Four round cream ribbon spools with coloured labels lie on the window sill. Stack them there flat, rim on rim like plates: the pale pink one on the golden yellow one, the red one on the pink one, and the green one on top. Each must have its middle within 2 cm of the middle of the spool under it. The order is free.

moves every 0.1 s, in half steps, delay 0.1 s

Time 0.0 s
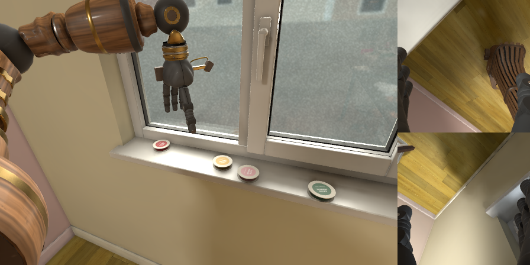C529 R591528285500600500463500593126t500425645i523574647m500574647r477574647e532499230 L486557382500600500537500407126t500576645i523426647m500426647r477426647e402509363

hold
Li500498499r500498499
Li500490495r500490495
Li500486493r500486493
Li500480489r500480489
Li500484491r500484491
Li500487491r500487491
Li500491492r500491492
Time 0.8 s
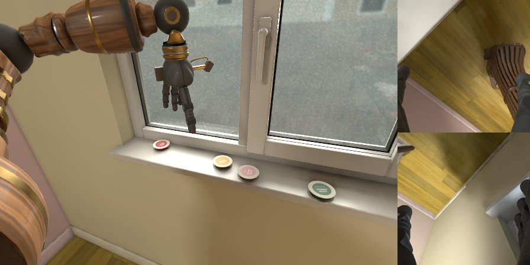C529 R591528285500600500463500593126t500425645i523574647m500574647r477574647e532499230 L486557382500600500537500407126t500576645i523405635m500426647r477405635e402509363

hold
hold
R500494500e499498498 L500494500
R500484500e500484500 L500484500i500499500r500499500e500484500
R499470498e500468500 L499470498e500472500
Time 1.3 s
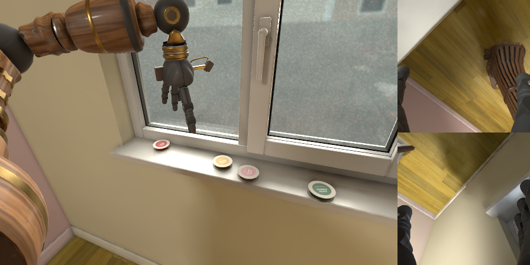C529 R591528285500600500463500593126t500425645i523574647m500574647r477574647e532499230 L486557382500600500537500407126t500576645i523398629m500426647r477398629e402508363

R499456498e504470502 L499456498e500458497
R499446498e503464500 L499446498e501444494
R500448500e500456500 L499448498e500448497
R500450500e499452498 L500452500e500452497
R500454500e499454498 L500454500e500454500
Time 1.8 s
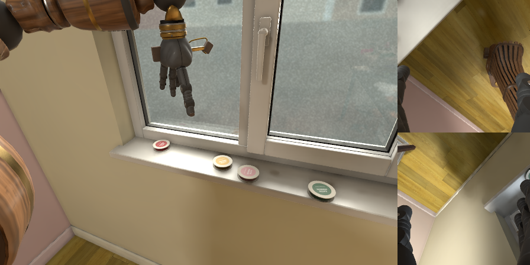C529 R591516284500600501463500593126t500425645i523574647m500574647r477574647e532489230 L486545382500600500537500407126t500576645i523397629m500426647r477397629e403496363

R500456500e500456500 L500456500e500458500
R500456500e500456500 L500456500e500458500
R500456500e500458500 L499456498e500458500
R500462500e501460502 L499464498e498468504
R500476500e497462500 L500478500e499484506
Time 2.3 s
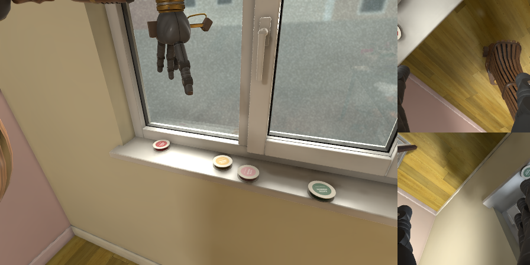C529 R591504284500600501463500593126t500425645i523574647m500574647r477574647e532477230 L486532382500600500537500407126t500576645i523398629m500426647r477398629e403483363

hold
hold
hold
hold
hold
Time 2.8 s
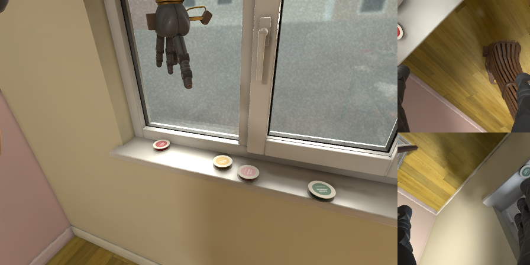C529 R591501285500600500463500593126t500425645i523574647m500574647r477574647e532472230 L486530382500600500537500407126t500576645i523398629m500426647r477398629e402481363

L506504495494494499500t500494500m500506500
L517512493488488497500t500488500m500512500
L529522492481480494500m500512500
L539530489476474490500t500498500m500504501
L546536489470468489500t500490502i500502502m500516503r500502502
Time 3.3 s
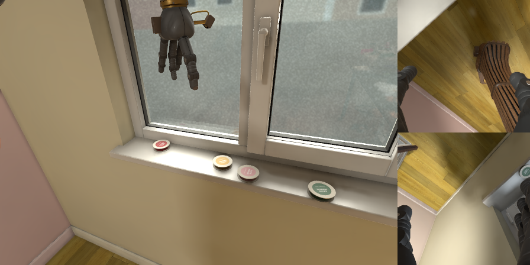C529 R591501284500600500463500593126t500425645i523574647m500574647r477574647e532472230 L489533380503600491545491411112t500566646i523398629m500437647r477398629e405478363

L552540487466464487500t500500499i500500499m500501500r500500499
L552542487465464486500t500498499
L551544488466464483500t500501499i500499499m500497498r500499499
L550544491466462483500t500491501i500500499m500515500r500500499
L547544493466462483500t500499499i500497497m500499499r500497497
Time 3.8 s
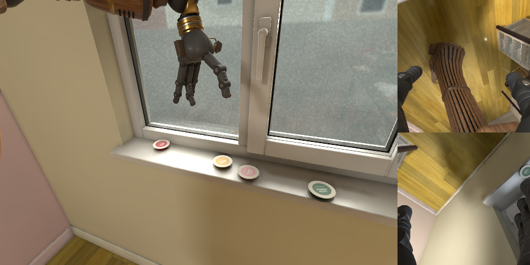C529 R591501284500600500463500593126t500425645i523574647m500574647r477574647e532472230 L504544376521591465567460437105t500563645i523401632m500440647r477401632e412480366

L545544494467464482500t500500499i500496496r500496496
L543544494468464479500i500498498r500498498
L539542496468464479500
L536540499468464479500t500501500i500498498m500498500r500498498
L534542503469464481500i500497498r500497498
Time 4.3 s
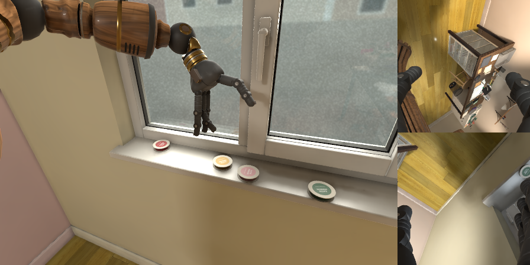C529 R591501285500600500463500593126t500425645i523574647m500574647r477574647e532472230 L518557374553568450572432485105t500562645i523403634m500440647r477403634e410499371

L532542504468464479500
L532540504468464479500i500496497r500496497
L532538504470462479500i500496496r500496496
L530538503470462482500
L527538503470460482500i500497497r500497497
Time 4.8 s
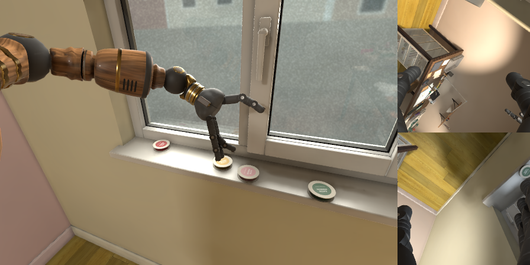C529 R591501285500600500463500593126t500425645i523574647m500574647r477574647e532472230 L526567375578543455558423526106t500563645i523400631m500439647r477400631e405516370

L525536504471460484500
L525534504472458485500
L524532505471458487500
L519532506470458489500
L516530508471456491500i500496496r500496496
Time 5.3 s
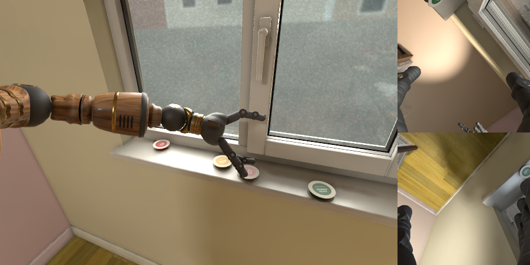C529 R591501285500600500463500593126t500425645i523574647m500574647r477574647e532472230 L534576377596521480529430565106t500563645i523400632m500439647r477400632e399541364

L513526508473456493500
L510522507473460493500
L507520507472462495500
L505520506470460497500
L500518507469458495500
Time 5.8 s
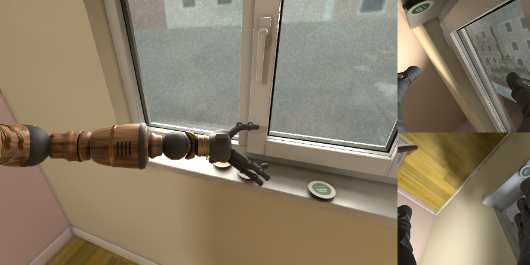C529 R591501285500600500463500593126t500425645i523574647m500574647r477574647e532472230 L537584380598514515494451587106t500563645i523400632m500439647r477400632e398560354

L499516508468458496500
L497516510467460499500
L498516511467460502500
L497516512465460503500
L497514512466462507500
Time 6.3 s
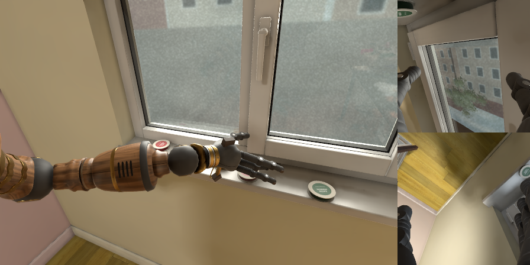C529 R591501285500600500463500593126t500425645i523574647m500574647r477574647e532472230 L537589383586522546458479588106t500563645i523400632m500439647r477400632e402575342

L499514513464464511500
L501514512462466515500
L501514509462468520500
L503514508460472524500
L503514508459476525500
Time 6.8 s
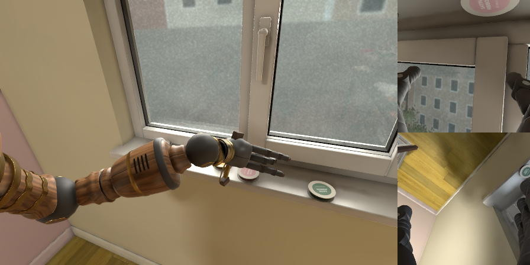C529 R591501285500600500463500593126t500425645i523574647m500574647r477574647e532472230 L537594387561553559430501571106t500563645i523400632m500439647r477400632e422585337

L502512506460478526500
L501512504461478528500
L500508503464480526500
L497504502466482522500
L497504502468484521500
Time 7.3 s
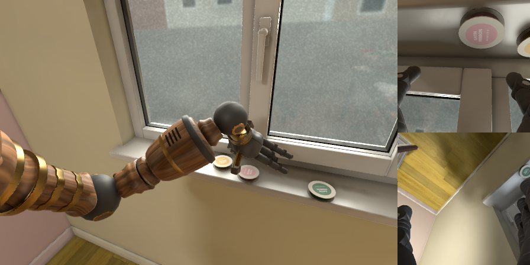C529 R591501285500600500463500593126t500425645i523574647m500574647r477574647e532472230 L537598388535582546417505555106t500563645i523400632m500439647r477400632e441584339

L497502502472486520500
L497500500477490516500
L496500498482492513500
L496500498485494511500
L497500500487494509500
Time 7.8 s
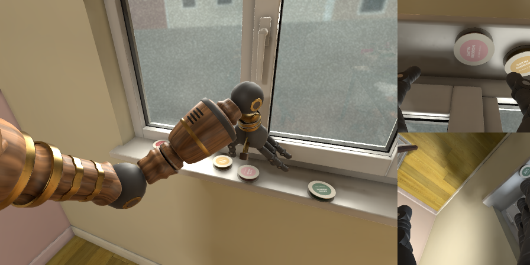C529 R591501285500600500463500593126t500425645i523574647m500574647r477574647e532472230 L535599388515595526410502544106t500563645i523400632m500439647r477400632e456578341

hold
hold
L499498498500500500500
hold
hold
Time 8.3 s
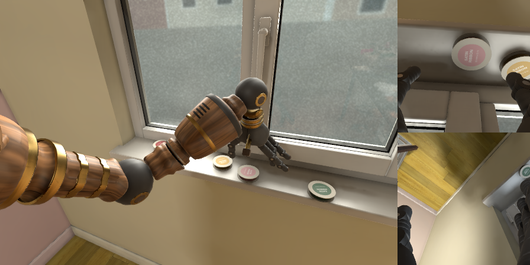C529 R591501285500600500463500593126t500425645i523574647m500574647r477574647e532472230 L535599388511597522409501542106t500563645i523400632m500439647r477400632e458577342

hold
L499514513496500501500t500495500i500497497m500505500r500497497
L499530526491500504500
L499540526489500505500
L498540518491500504500t500497500i500497497m500503500r500497497
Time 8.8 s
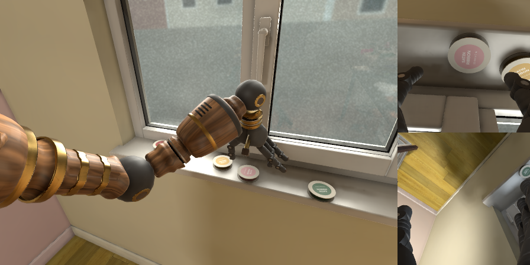C529 R591501285500600500463500593126t500425645i523574647m500574647r477574647e532472230 L535605391508598516409501542098t500559645i523401632m500443647r477401632e459575343

L499534508492500503500t500499500m500501500
R498498497 L500524503496500501500t500497501i500498498m500509501r500498498
R499498498 L497512500t500499500i500497497m500501500r500497497
L497504500t500496500i500497497m500507500r500497497
R498500501 Lt500499500i500496496m500497500r500496496
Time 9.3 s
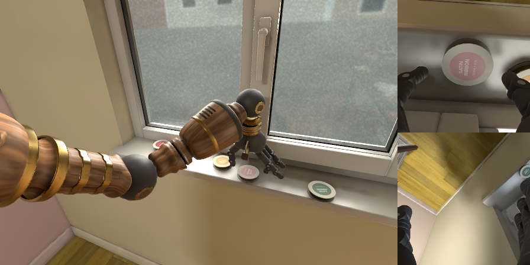C529 R591501284500600500463500593126t500425645i523574647m500574647r477574647e532473230 L535611393507599512409501542091t500557645i523402633m500448647r477402633e460575343

Lm500497500
Li500496496r500496496
hold
R500500497
L500498497
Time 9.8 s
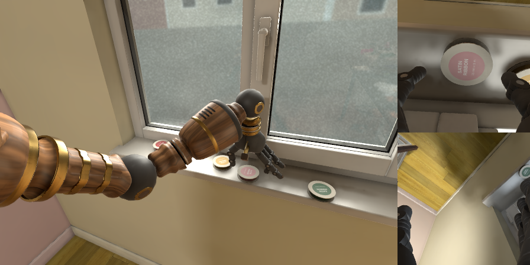C529 R591501285500600500462500593126t500425645i523574647m500574647r477574647e532472230 L535611393507599512409501542093t500557645i523402633m500446647r477402633e460575343

L500496497i500494494r500496496
hold
hold
Li500496496
Lr500496496
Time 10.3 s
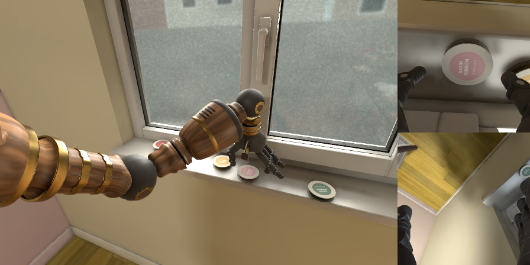C529 R591501285500600500463500593126t500425645i523574647m500574647r477574647e532472230 L535610392507599512409501542093t500556645i523401632m500446647r477402634e460575343

L500500500
L501504502
L498506501
L497506500i500496496
R497496500 L498508501r500496497
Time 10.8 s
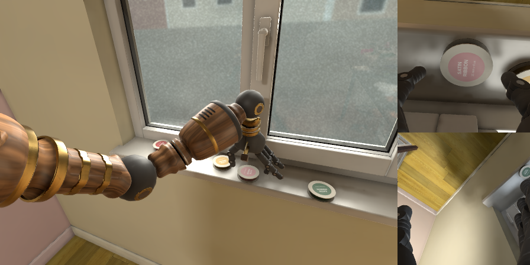C529 R591501285500600500462500593126t500425645i523574647m500574647r477574647e531471230 L535612393507599512409501542093t500556645i523402633m500446647r477403634e460575342

R502500499 L504510499
R504502499 L504512499
L502510499i500496496r500496496
L500510500
L497510500r500496497
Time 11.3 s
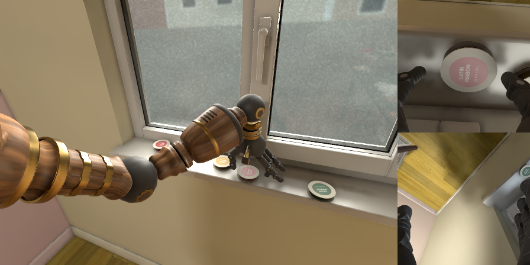C529 R592501284500600500463500593126t500425645i523574647m500574647r477574647e532472230 L536615393507599512409501542093t500556645i523402633m500446647r477400632e460576342

L493508500
L496506501i500496496
L500506500r500499499
L502508499
L500508500
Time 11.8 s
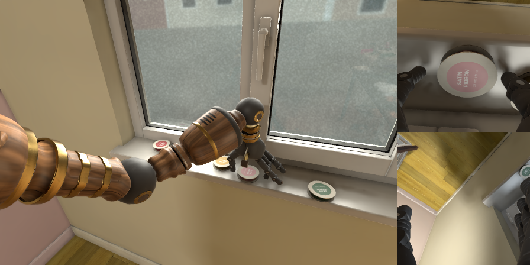C529 R591501285500600500463500593126t500425645i523574647m500574647r477574647e532471230 L535617393507599512409501542093t500556645i523402633m500446647r477397629e460576341

L497506500i500496496
L499498498
hold
hold
hold
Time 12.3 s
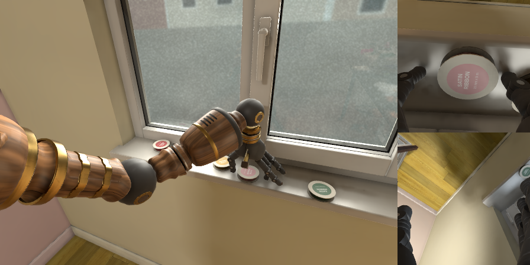C529 R591501285500600500463500593126t500425645i523574647m500574647r477574647e532471230 L535618393507599512409501542093t500556645i523403634m500446647r477398629e460577341

Li500496496
hold
L497498500t500496500i500495495m500503500
Lt500488500m500511500
L497496502
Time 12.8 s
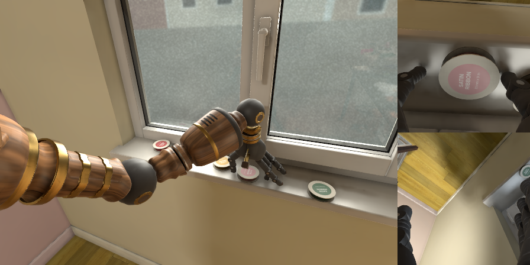C529 R591501284500600500463500593126t500425645i523574647m500574647r477574647e531471229 L535617392507599512409501542087t500553645i523403634m500448647r477398629e460577341

R500500503 L497496502m500511500
Lt500494500m500511500
Lt500496500m500510500
L499500498t500495500m500505500
Lt500504500
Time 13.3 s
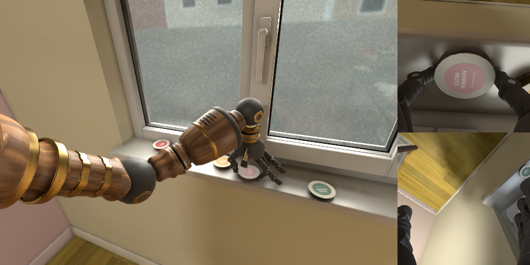C529 R591501285500600500462500593126t500425645i523574647m500574647r477574647e532472230 L535617393507599512409501542066t500545645i523402633m500462647r477398629e459576341

Lt500501500i500497497m500506499r500502502
L502500499t500497500i500501500m500511498r500506505
Lt500494500i500503503m500512498
Lt500490499i500504503m500513498r500506505
Lt500489499i500504503r500506505
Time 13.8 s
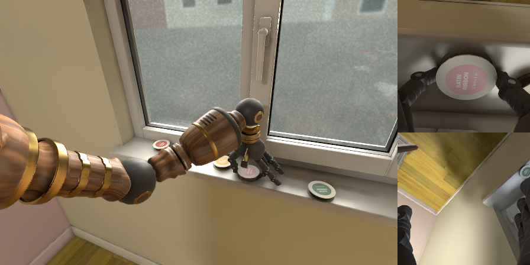C529 R591501285500600500463500593126t500425645i523574647m500574647r477574647e531471229 L535617393507599512409501542062t500546645i523406637m500466646r477403634e459577341

L500494500m500512498r500506505
L498476501i500504503m500513498r500507505
L492456503
L474446511501500494500
R496498498 L454446521501500492500r500502501
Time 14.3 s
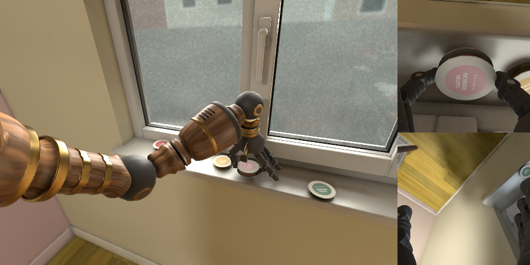C529 R592501285500600500462500593126t500425645i523574647m500574647r477574647e531471229 L534611394508599513409502542061t500545645i523411640m500466646r477411640e459575343

R494496499 L441464530500500490500r500503501
L445482537499500491500
R503500500 L458492540496500495500r500504502
L471494538494500499500r500506503
L479496532494500502500
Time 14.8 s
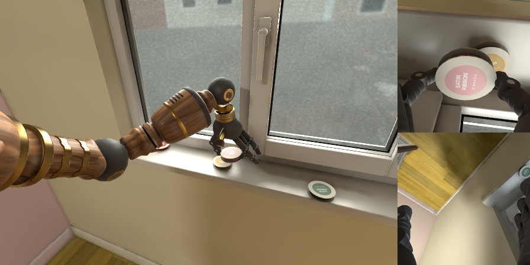C529 R591501285500600500463500593126t500425645i523574647m500574647r477574647e532472230 L520604404514598511409509542061t500545645i523411640m500466646r477416642e441568354

R500500497 L483496524497500502500
L489496513r500504502
L494496505
L496498501
hold
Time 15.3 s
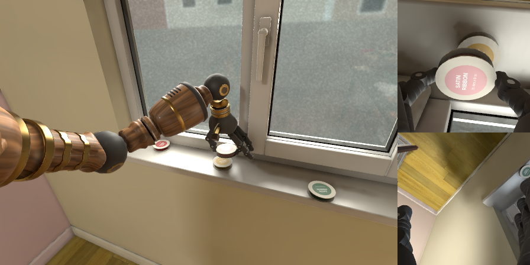C529 R591501284500600500463500593126t500425645i523574647m500574647r477574647e532471229 L518603408513599509409508542061t500545645i523411640m500466646r477421645e441566356

L500502500t500492499m500512498
R500500500 L492510503502500503500t500493500m500510499
L482520506506500505500t500494500m500508499
L481528504506500505500t500495500i500498499m500507499r500498499
L487530502505500504500t500496500i500497498m500507499r500496498
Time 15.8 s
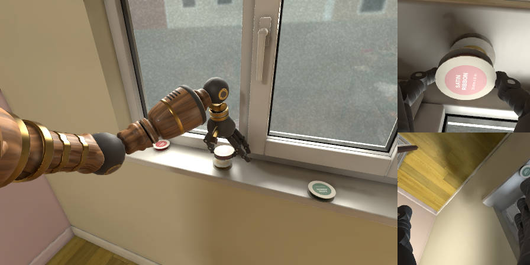C529 R591501285500600500463500593126t500425645i523574647m500574647r477574647e531471230 L515607409511599512409505542061t500545645i523411640m500466647r477422645e440567356

L496526501505500504500m500506499r500494497
L497522500i500496497r500494497
L499514498t500496500r500494497
L497510500501500502500i500497497m500506500r500495497
L498506501
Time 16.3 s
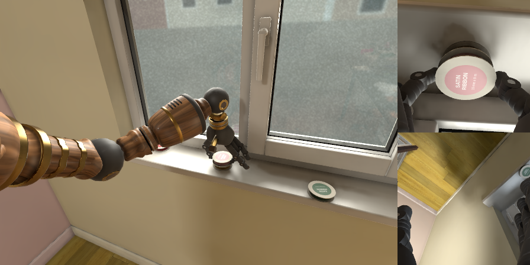C529 R591501284500600500463500593126t500425645i523574647m500574647r477574647e532472230 L515613409509598515409501542062t500545645i523409639m500466646r477414642e439570353

R500500500 L498502501500500500500i500496497m500505500r500497498
hold
Li500495496r500498499
Lm500505499
L502502499i500496497r500499499
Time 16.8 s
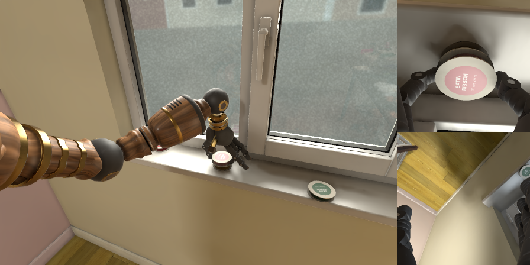C529 R591501285500600500462500593126t500425645i523574647m500574647r477574647e532472230 L514613409508598515409501542062t500545645i523409638m500465647r477410639e439570353

Lt500497500
Lt500498500i500498498m500502500
L497500500t500501500i500501501m500500501
Lt500502500i500501501m500498501
Lt500503500m500497500
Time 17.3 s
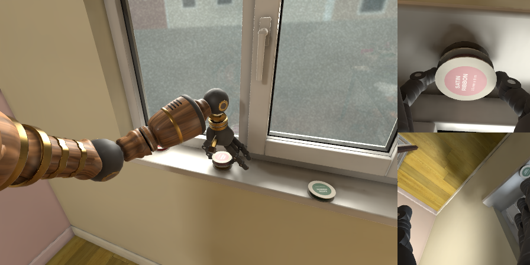C529 R591501284500600500463500593126t500425645i523574647m500574647r477574647e531471229 L514613409508598515409501542064t500546645i523410639m500464647r477410638e439570353

L498500501t500504500m500496500
Lt500509500i500496497m500486500r500496498
L497500500t500514500i500494495m500475499r500493495
R496498498 L497498500t500515500i500495496m500473498r500491494
L496484501t500512500m500485499r500492494
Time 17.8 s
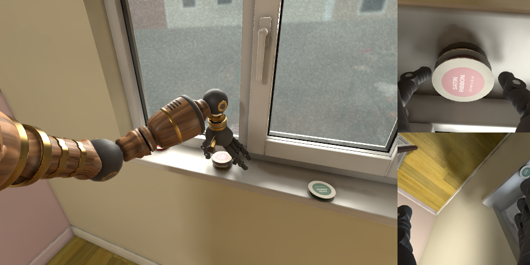C529 R591501285500600500462500593126t500425645i523574647m500574647r477574647e531471230 L513614410508598515409501542091t500555645i523408638m500447647r477406636e438570353

L498462501t500506500i500490491m500496500r500494495
L483454510500502500500i500491492r500497497
L452458525498504501500i500490492
L425472539497506502500t500500499i500494495m500501500r500496497
L412488549496506501500i500495495r500497498
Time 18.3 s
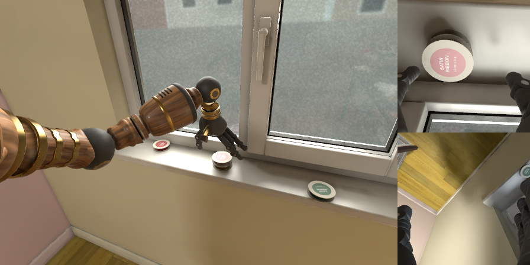C529 R592501284500600500463500593126t500425645i523574647m500574647r477574647e531471229 L507605413508599515410501544107t500563645i523402633m500438647r477401632e433565358

R496496501 L408500554496506501500i500496497r500496496
R498498501 L408504554497506502500r500499499
L413504553497506502500i500497497r500498498
L416504551497506502500i500499499
L416504551497506502500
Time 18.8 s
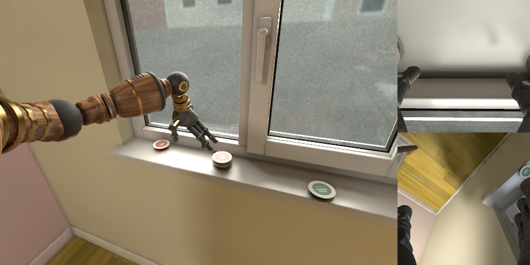C529 R591501285500600500463500593126t500425645i523574647m500574647r477574647e532471230 L482605429507599511413501549106t500563645i523398629m500439646r477399631e415549365

L413504550497506502500
L418502547497506502500
R498500501 L424502542497504502500
R503502500 L438502537498502501500
L449502529500502500500
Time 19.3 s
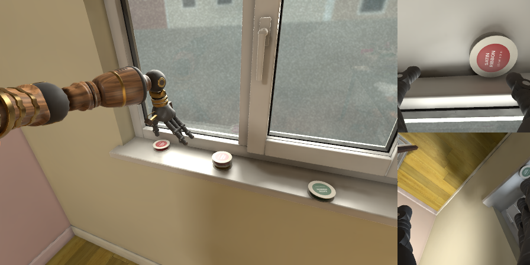C529 R591501284500600500463500593126t500425645i523574647m500574647r477574647e532472230 L461606442506600507416501554106t500563645i523398629m500439646r477399630e409539368

L459498522
L468498518503500500500
L480498510
L492498503502500499500
L503498500
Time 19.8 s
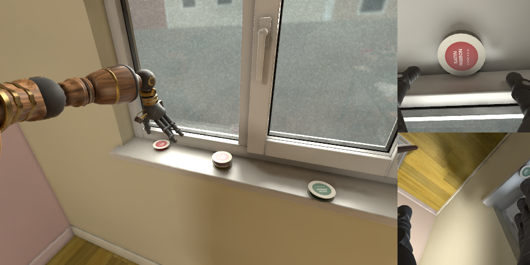C529 R591501284500600500463500593126t500425645i523574647m500574647r477574647e532471230 L452606447506599508416501554106t500563645i523398629m500439646r477399630e407536368

L504500499
hold
hold
hold
R494496499 L497516492t500495500m500505500r500499499
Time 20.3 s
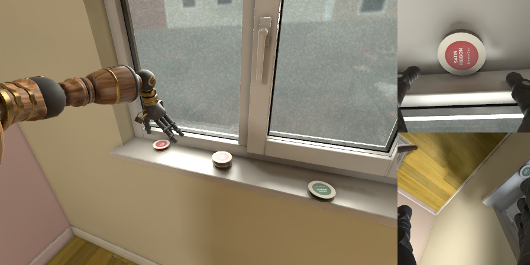C529 R591501285500600500462500593126t500425645i523574647m500574647r477574647e531471230 L452606447507599508416501554106t500563645i523398629m500439646r477399630e407536368

R499498498 L502534489t500488500m500512500
L505542494m500512500
L506538498t500491500m500512500r500498498
L504530499t500494500m500512500
R499498498 L497520500t500495500m500512500
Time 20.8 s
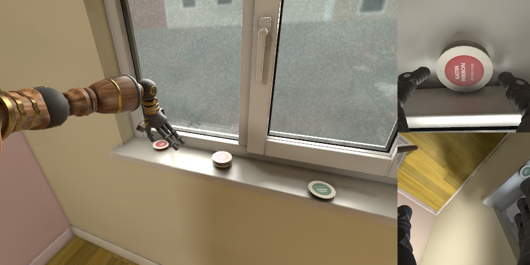C529 R592501285500600500463500593126t500425645i523574647m500574647r477574647e532471230 L453616446507599508416501554080t500552645i523398629m500454646r477400631e409542366

L496508498t500494500m500512500
L496502498t500492500m500505500
Lt500491500m500505500
Lt500502500m500502500
Lt500501500i500502501m500508499r500499499
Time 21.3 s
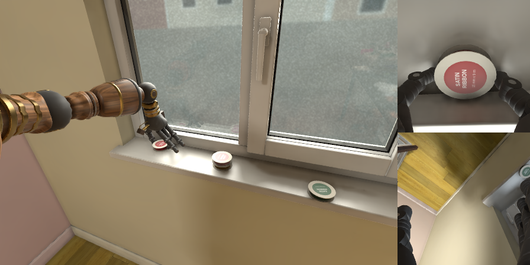C529 R591501284500600500463500593126t500425645i523574647m500574647r477574647e532471230 L453617446507599508416501554064t500545645i523398629m500463647r477400631e409543366

R497498500 Lt500498500i500506505m500513498r500502501
L496498498t500494500i500506505m500513498r500505504
L497498500t500492500i500506505m500510498r500507505
Lt500488499i500506505m500512498r500505504
Li500507505r500503502
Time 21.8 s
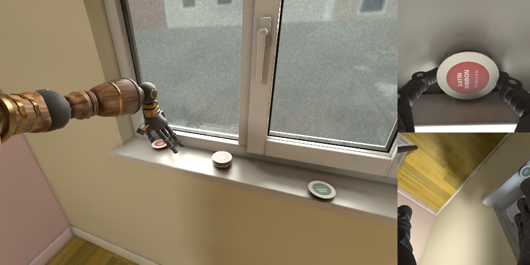C529 R591501284500600500463500593126t500425645i523574647m500574647r477574647e532472230 L453617446507599508416501554061t500546645i523405635m500468646r477410639e409543366

R500500500 Li500507504r500501500
Lt500490500i500507504m500513498
L500500500t500491500i500507504r500503502
L503500500i500507504r500506503
Li500507504
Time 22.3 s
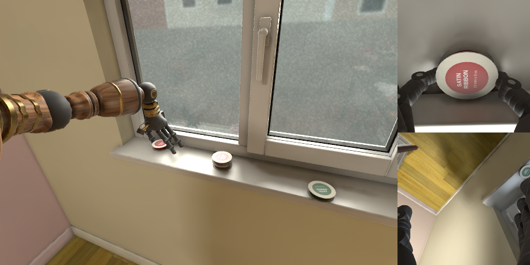C529 R591501285500600500463500593126t500425645i523574647m500574647r477574647e532472230 L453617446507599508416501554061t500545645i523415642m500467646r477413641e410543366

Li500506503r500503502
Li500505502r500504502
L499486498
L499466498r500502501
L511452492498498501500r500501500
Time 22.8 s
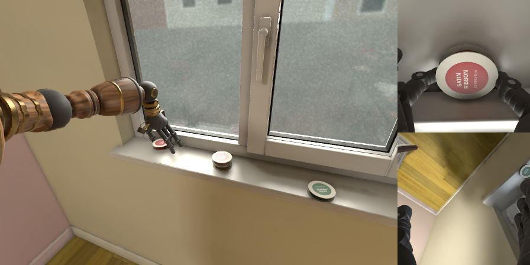C529 R592501285500600500463500593126t500425645i523574647m500574647r477574647e532472230 L453615446507599508416501554061t500545645i523422645m500467646r477419644e409542366

R495496496 L536448481497498502500r500501500
R500498497 L564456469497498502500
R506502498 L581470459498494501500r500502501
L585484451500494500500
L583488448502494499500
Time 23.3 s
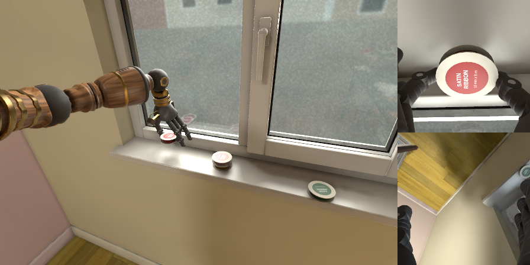C529 R591501285500600500463500593126t500425645i523574647m500574647r477574647e531471230 L467605438505600507414501551060t500545645i523422645m500467646r477421645e410540367

L580486450500494497500
R496496498 L577486449500494497500
L575488451500494500500
R500500500 L574490452500494500500
L570490457
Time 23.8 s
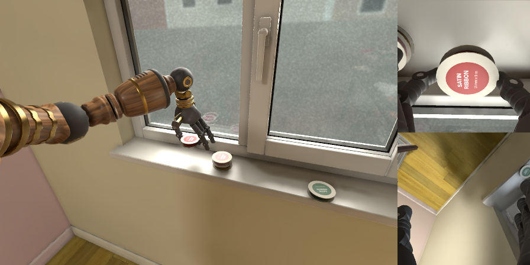C529 R591501284500600500463500593126t500425645i523574647m500574647r477574647e532471230 L489601424505600508411501546059t500545645i523422645m500468646r477422645e419551365

L560492464502496499500
L551492468502496499500
R496498498 L544492476499496498500
R498500501 L537494483499496498500
L529496489
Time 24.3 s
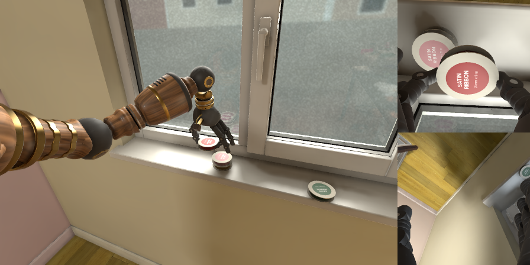C529 R591501284500600500463500593126t500425645i523574647m500574647r477574647e531471229 L504599415506599509409502542059t500545645i523422645m500468646r477422645e432560361

L520496493
L508498497
R498498497 L500498497
hold
hold
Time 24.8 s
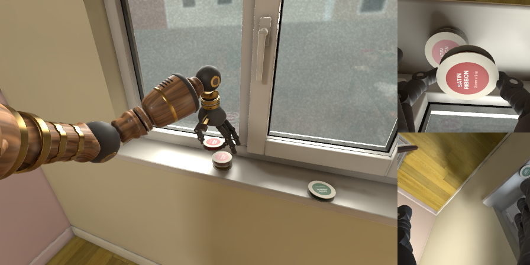C529 R591501284500600500463500593126t500425645i523574647m500574647r477574647e532471230 L508599413506599509409502542059t500545645i523422645m500468646r477422645e437562360

hold
hold
L500502500
hold
hold
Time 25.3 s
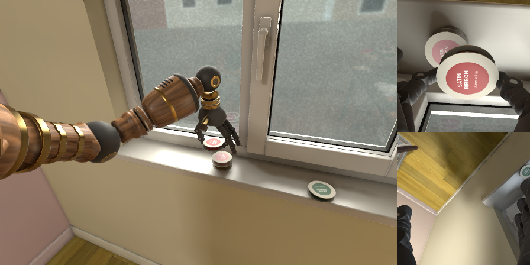C529 R591501284500600500463500593126t500425645i523574647m500574647r477574647e531471229 L508599413506599509409502542059t500545645i523422645m500468646r477422645e437562360

hold
hold
L511504492503500500500t500493499m500511498
L524510485t500494500m500509499
L528516485502500499500t500495500i500499500m500507499
L525520490503500498500t500496500i500497499m500506499r500498499
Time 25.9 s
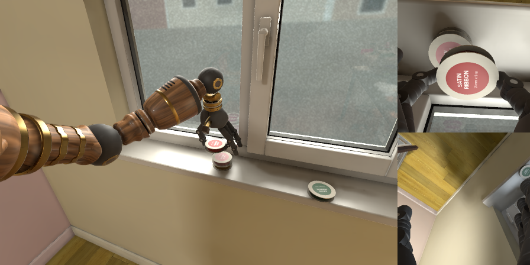C529 R591501284500600500463500593126t500425645i523574647m500574647r477574647e531471229 L510600412506599510409501542059t500545645i523422645m500468646r477422645e439563358

L518524494i500496498r500496498
L510524497503500500500t500496500i500495497m500505500r500494497
L506522498i500494497r500494497
L500520497502500499500t500497500i500494497r500494497
L499514498i500495498m500505499r500495497
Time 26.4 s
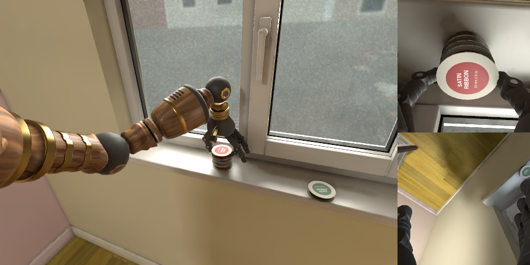C529 R591501284500600500463500593126t500425645i523574647m500574647r477574647e531471229 L515607410506599512409501542061t500546645i523417642m500467647r477417643e443567355

L500508500i500497498
L500504500i500497498r500497498
hold
Lr500498499
hold
Lt500497500m500503500
L497502500t500499500m500501500r500501500
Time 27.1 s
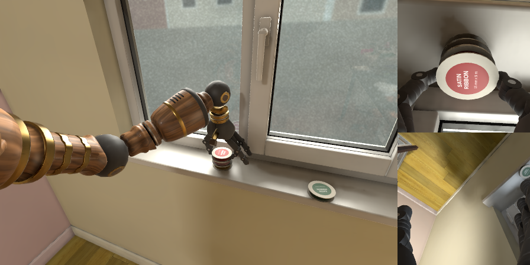C529 R591501284500600500463500593126t500425645i523574647m500574647r477574647e531471229 L515609410507599512409501542062t500546645i523411639m500467646r477410639e442568355

Lt500501500m500499500
Lt500503500m500498500
L498502501t500504500m500497500
Lt500505500m500496500
L497500500t500512500i500494496m500480500r500494496
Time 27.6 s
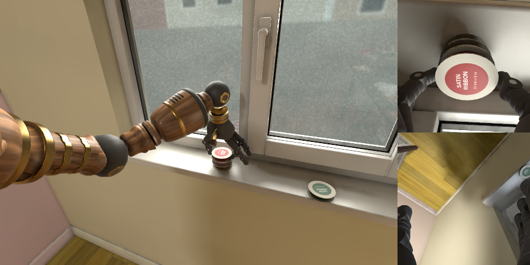C529 R591501284500600500463500593126t500425645i523574647m500574647r477574647e531471229 L515609410507599512409501542066t500549645i523411639m500464646r477411639e442568355

L497500500t500519500i500490493m500468499r500490493
L498496501t500514500i500490493m500473499r500489492
L502478499i500492494m500488499r500491494
L507458493502500499500t500501499m500501500
L526452471505502496500i500498498r500497498
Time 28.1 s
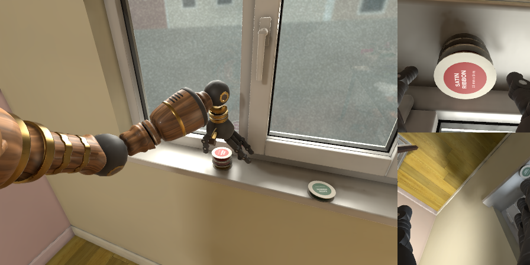C529 R591501285500600500463500593126t500425645i523574647m500574647r477574647e531471229 L515606410507599512409501542111t500564645i523399631m500436646r477399631e442567356

L545462450507504493500t500499500i500499499r500499499
L565482443507504493500i500499499
L579498446503504498500i500497497
L590506450503506500500i500497497r500498498
L592508453501506502500
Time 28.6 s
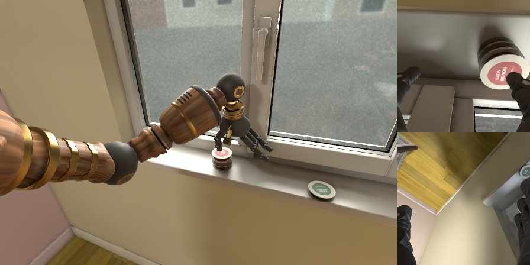C529 R591501284500600500463500593126t500425645i523574647m500574647r477574647e531471229 L528600398512598516411503545107t500563645i523399631m500439646r477400632e451572349

L589510453501506502500t500499500
L587508452i500497497
L587508452502504499500r500496497
L588508454502506499500
L586508455502506499500r500498498
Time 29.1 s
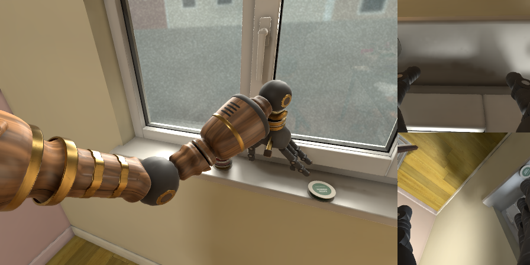C529 R591501284500600500463500593126t500425645i523574647m500574647r477574647e531471229 L553603385512598517413502549106t500563645i523400631m500439646r477399631e475573335

L583508455500504500500
L576508458500504500500
R497498500 L565506463502504499500
L552502470502504499500
L546502474
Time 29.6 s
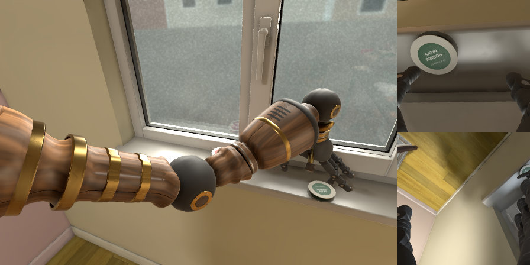C529 R591501285500600500462500593126t500425645i523574647m500574647r477574647e531471230 L574606373512598517415501553106t500562645i523400631m500439646r477397629e492565324

L540504481
L529504486
L515500494
hold
hold
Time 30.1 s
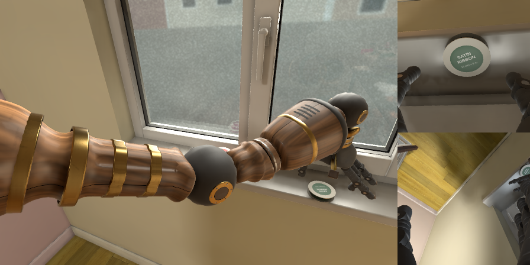C529 R592501284500600500463500593126t500425645i523574647m500574647r477574647e532472230 L584607368512598517416501554106t500562645i523400631m500439646r477397629e500558321

R494498502
hold
R500500500
L500504500t500496500i500498498m500505500
L498518504t500489500m500513500
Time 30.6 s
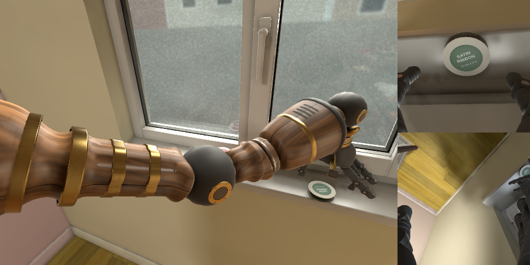C529 R591501285500600500463500593126t500425645i523574647m500574647r477574647e532472230 L583606369512598517416501554106t500562645i523400631m500439646r477397629e500558321

L496532505t500489500
L496538505t500491499m500513500
L498536504t500494499m500513500
L500528500t500495500m500513500
L499520498t500494500m500511500
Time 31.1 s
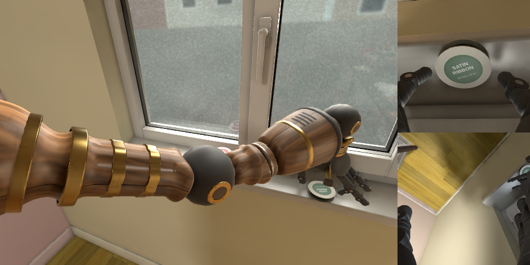C529 R591501285500600500463500593126t500425645i523574647m500574647r477574647e532472230 L583614370512598517416501554079t500551645i523400632m500455646r477397629e499558322

L499510498t500492500m500505500
Lt500491500m500504500
L500500500t500502500m500502500
Lt500501500i500498498m500508499r500502502
L499498498t500497500i500501501m500513498r500506505
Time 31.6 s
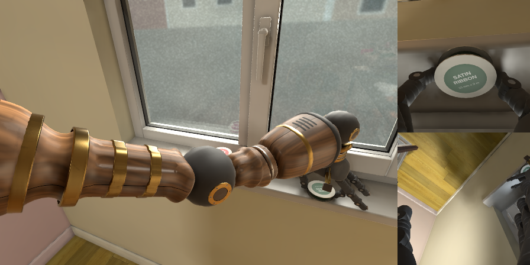C529 R591501284500600500463500593126t500425645i523574647m500574647r477574647e532471229 L583617370512598517416501554064t500545645i523400632m500464646r477397629e499558321

L498498501500500500500t500493500i500505504m500513498
R501502502 L500500503t500492500i500507505m500510498r500506505
Lt500489499i500507505m500512498r500506505
Li500507505r500506505
Li500507504r500507505
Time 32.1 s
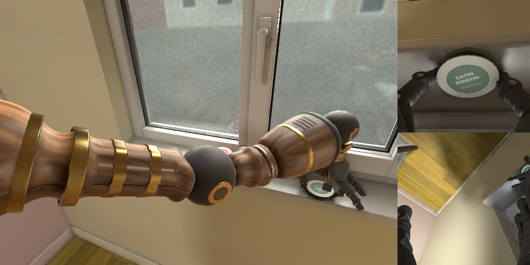C529 R591501285500600500463500593126t500425645i523574647m500574647r477574647e532473230 L583618370512598517416501554061t500546645i523408638m500468646r477405635e499558321

L499498498i500507504m500513498
L500488497
L499468498t500491500i500505503r500503502
L484450509i500505503r500504502
L461444521500498500500
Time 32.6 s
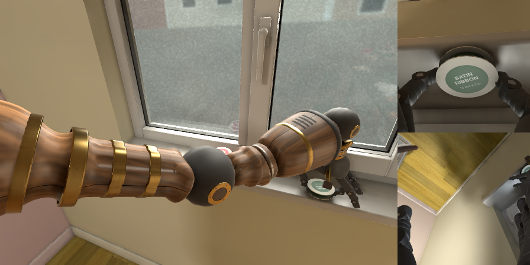C529 R591501284500600500463500593126t500425645i523574647m500574647r477574647e532471230 L583614370512598517416501554060t500545645i523416642m500468646r477411640e499559321

L439450532500496500500
L420466543499494498500i500501500r500504502
R496496501 L412478546499494498500
L414484545500496500500r500505502
L418488544500496500500i500502500
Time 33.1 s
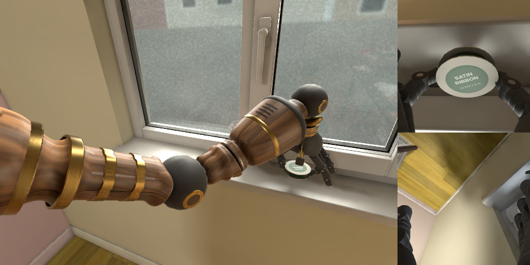C529 R591501285500600500462500593126t500425645i523574647m500574647r477574647e532472230 L566603380513598517414502551060t500545645i523420644m500468646r477417643e486568329

R505502496 L418488547500494500500
L415486546500494500500i500502501r500503501
L412484546500494500500
L412486546500494500500
L414486542502496499500
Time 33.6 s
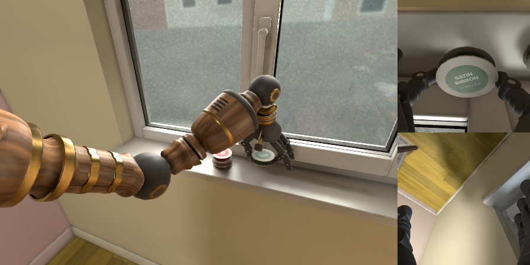C529 R592501284500600500463500593126t500425645i523574647m500574647r477574647e532472230 L543600393513597518412503547060t500545645i523422645m500468646r477422645e466573342

R498500501 L422488539502496499500
L432488536500496500500
L443488531500496503500
R499498498 L455488530498496504500
R500500500 L465490527
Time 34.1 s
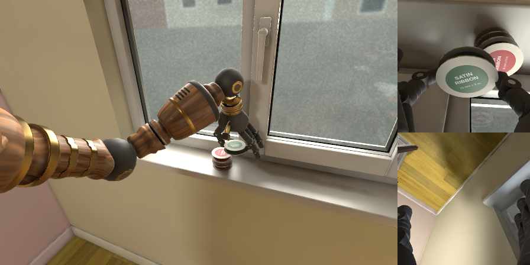C529 R591501284500600500463500593126t500425645i523574647m500574647r477574647e532472230 L524596403512597520410502543060t500545645i523422645m500468646r477422645e446569353

L475492523497498502500
L483494514
L493496507
hold
R500498497 L500498497
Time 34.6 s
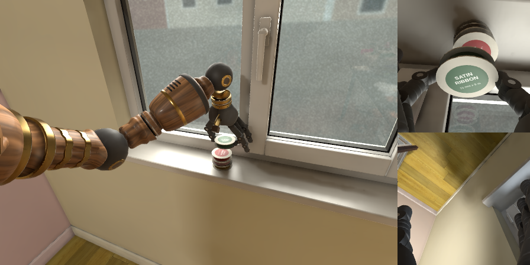C529 R591501285500600500463500593126t500425645i523574647m500574647r477574647e531471230 L517595409510598518409502542060t500545645i523422645m500468646r477423645e442565357

L502498496
hold
L497506502503500500500t500493500m500511498
L486518505t500494500m500509499
L482526506503500498500t500495500i500498499m500508499r500498499
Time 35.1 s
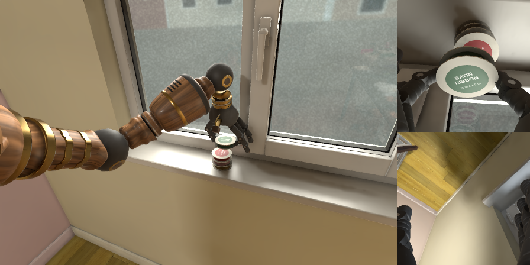C529 R591501284500600500463500593126t500425645i523574647m500574647r477574647e532472230 L518595409510598519409501542060t500545645i523422645m500468646r477422645e442565357

L484528504503500498500t500496500i500496498m500507499r500496499
L490526503503500498500i500495497m500506499r500494498
L498524501t500497500i500494497r500494497
L504520499i500494497r500495497
R504502499 L504514499i500495497m500505500r500496497
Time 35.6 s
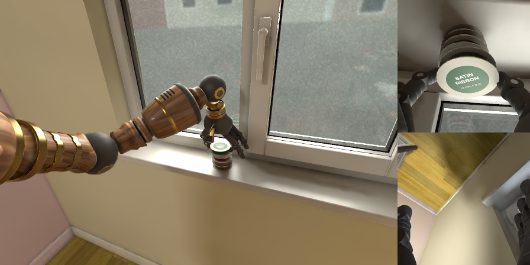C529 R591501285500600500463500593126t500425645i523574647m500574647r477574647e532471230 L514603410511597521409502542060t500546645i523418643m500468646r477417643e436567356

L502508499i500496498r500496498
L497502500i500497498m500504500r500497498
Li500497498r500497498
hold
Li500498499r500498499
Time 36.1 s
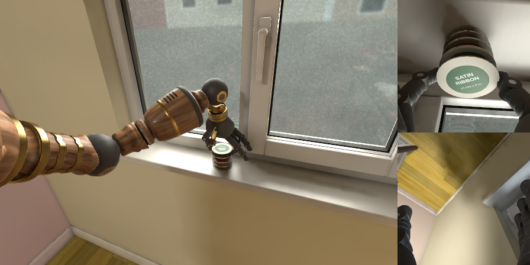C529 R591501284500600500463500593126t500425645i523574647m500574647r477574647e531471229 L515604410512597521409502542061t500546645i523412639m500468646r477412639e436568355

R501500502 L497502500501500502500t500498500i500499500m500502500r500499500
R500500503 L494502502t500501500i500501501m500501500r500501501
Lt500502500m500499500
Lt500503500m500498500
R498500501 L496502501t500504500m500496500
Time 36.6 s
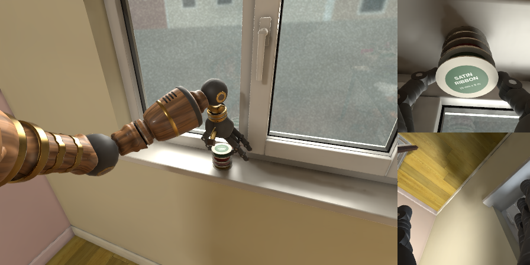C529 R591501284500600500463500593126t500425645i523574647m500574647r477574647e532472230 L514605410511597522409501542064t500548645i523411639m500466646r477411639e435568356

Lt500508500i500497498m500487500r500497498
R502500499 Lt500517500i500492494m500474500r500492494
Li500489492m500467498r500489492
L502488499i500490492m500482499r500490492
L500470500t500504500i500493495m500495500r500493495
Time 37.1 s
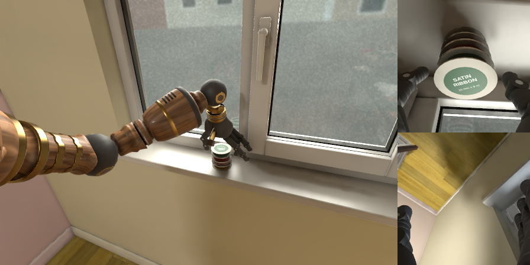C529 R591501285500600500463500593126t500425645i523574647m500574647r477574647e532472230 L514605410511597522409501542099t500560645i523405635m500443647r477405635e435568356

L496452491i500496497r500496497
L490442475t500499500i500498498m500503501r500498498
L483446463
L479460454m500501500
L481472452i500496496r500496496
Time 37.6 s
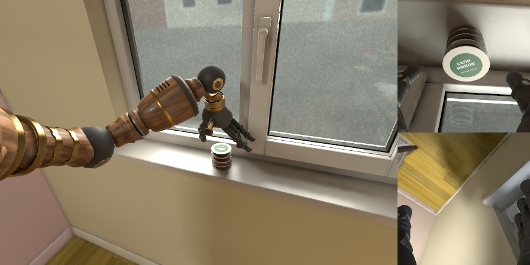C529 R591501284500600500463500593126t500425645i523574647m500574647r477574647e532471230 L512593406511597522409501542107t500563645i523400631m500438647r477400631e432563359

L481480457i500496496r500496496
L485486466i500496496r500496496
L490490473i500496496r500496496
L494492482i500496496r500496496
L497496492i500496496r500496496
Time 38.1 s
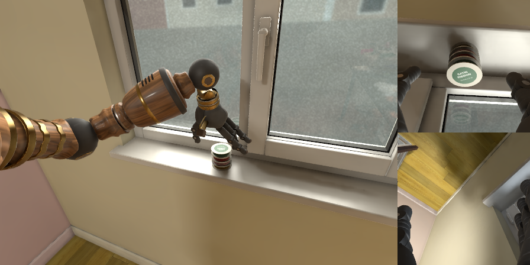C529 R591501284500600500463500593126t500425645i523574647m500574647r477574647e532471229 L508588395511597522409501542106t500563645i523402633m500439647r477401633e423559361

L496498498
L497498500
R497496500
R502500499 Li500496496r500496496
hold
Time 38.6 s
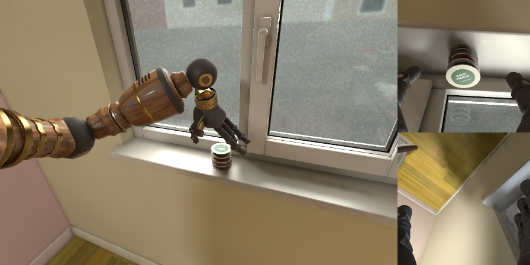C529 R590501285500600500463500593126t500425645i523574647m500574647r477574647e531471230 L507587394511597522409501542106t500563645i523402633m500439647r477402633e422559361

L502500499
R499498498
Li500496496r500496496
R496498501
hold
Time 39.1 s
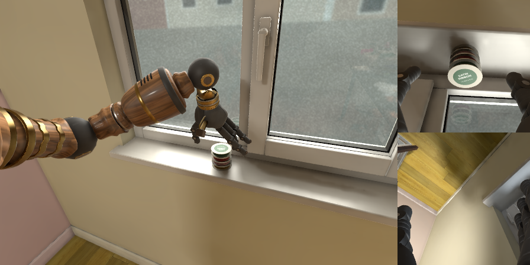C529 R591501284500600500463500593126t500425645i523574647m500574647r477574647e532471230 L507587394511597522409501542106t500563645i523402633m500439647r477402633e422559361

Lr500494494
Li500496496
hold
Lr500496496
R499498498
Li500496496
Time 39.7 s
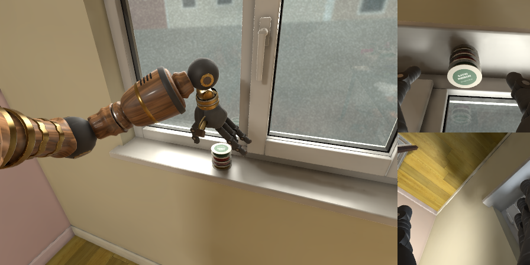C529 R591501285500600500463500593126t500425645i523574647m500574647r477574647e532471230 L507587394511597522409501542106t500563645i523403634m500439647r477401632e422558361

hold
hold
Lr500496496
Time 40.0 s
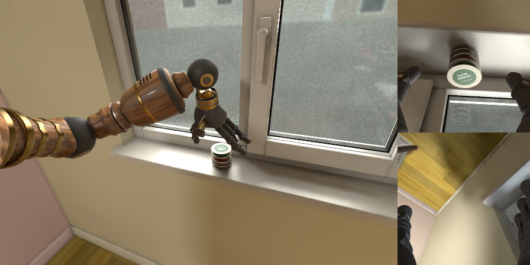C529 R591501285500600500463500593126t500425645i523574647m500574647r477574647e532471230 L507587394511597522409501542106t500563645i523403634m500439647r477402633e422558361

Li500496497
hold
hold
Li500496496r500496496
hold
Li500496497
hold
R500500503 Lr500494494
Li500499499
hold
Lr500496496
hold
hold
hold
hold
L502500499r500496496
hold
hold
hold
Lr500496496
R497498500 L497498500
R499498498 L502498499
R503500498
Lr500496496
Lr500494494
hold
hold
Lr500496496
hold
hold
hold
hold
Lr500496496
L494498499
R496498501
R498500501
L498500501r500496496
hold
hold
hold
R499498498 Lr500494494
R500498497 L502498499
Lr500496496
Lr500496496
hold
Lr500496496
R494496499
R499498498
hold
Lr500496496
hold
hold
hold
Lr500496496
hold
L497500500
hold
Lr500496496
R496498498
L497498500
L498500501
hold
Lr500496496
hold
hold
hold
L502498499r500496497
hold
hold
Lr500496496
L496498498
L496498498r500496497
R499496498 L500498497
R502500499
L504500499
hold
hold
hold
R497498500
hold
hold
hold
R497498500
L497498500
L498498501
hold
hold
hold
hold
hold
hold
hold
R500500497
hold
hold
hold
hold
L497500500
L497498500
R497498500
R502500499 L504500499
hold
R503500498 L502500499
hold
hold
hold
hold
R498500501
hold
hold
hold
R497498500 L497498500
hold
R498498501
hold
R501502502
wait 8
R495496496
R496496495
R502500496
hold
hold
hold
hold
hold
R497498500
hold
R497498500
R497498500
R498498501
done
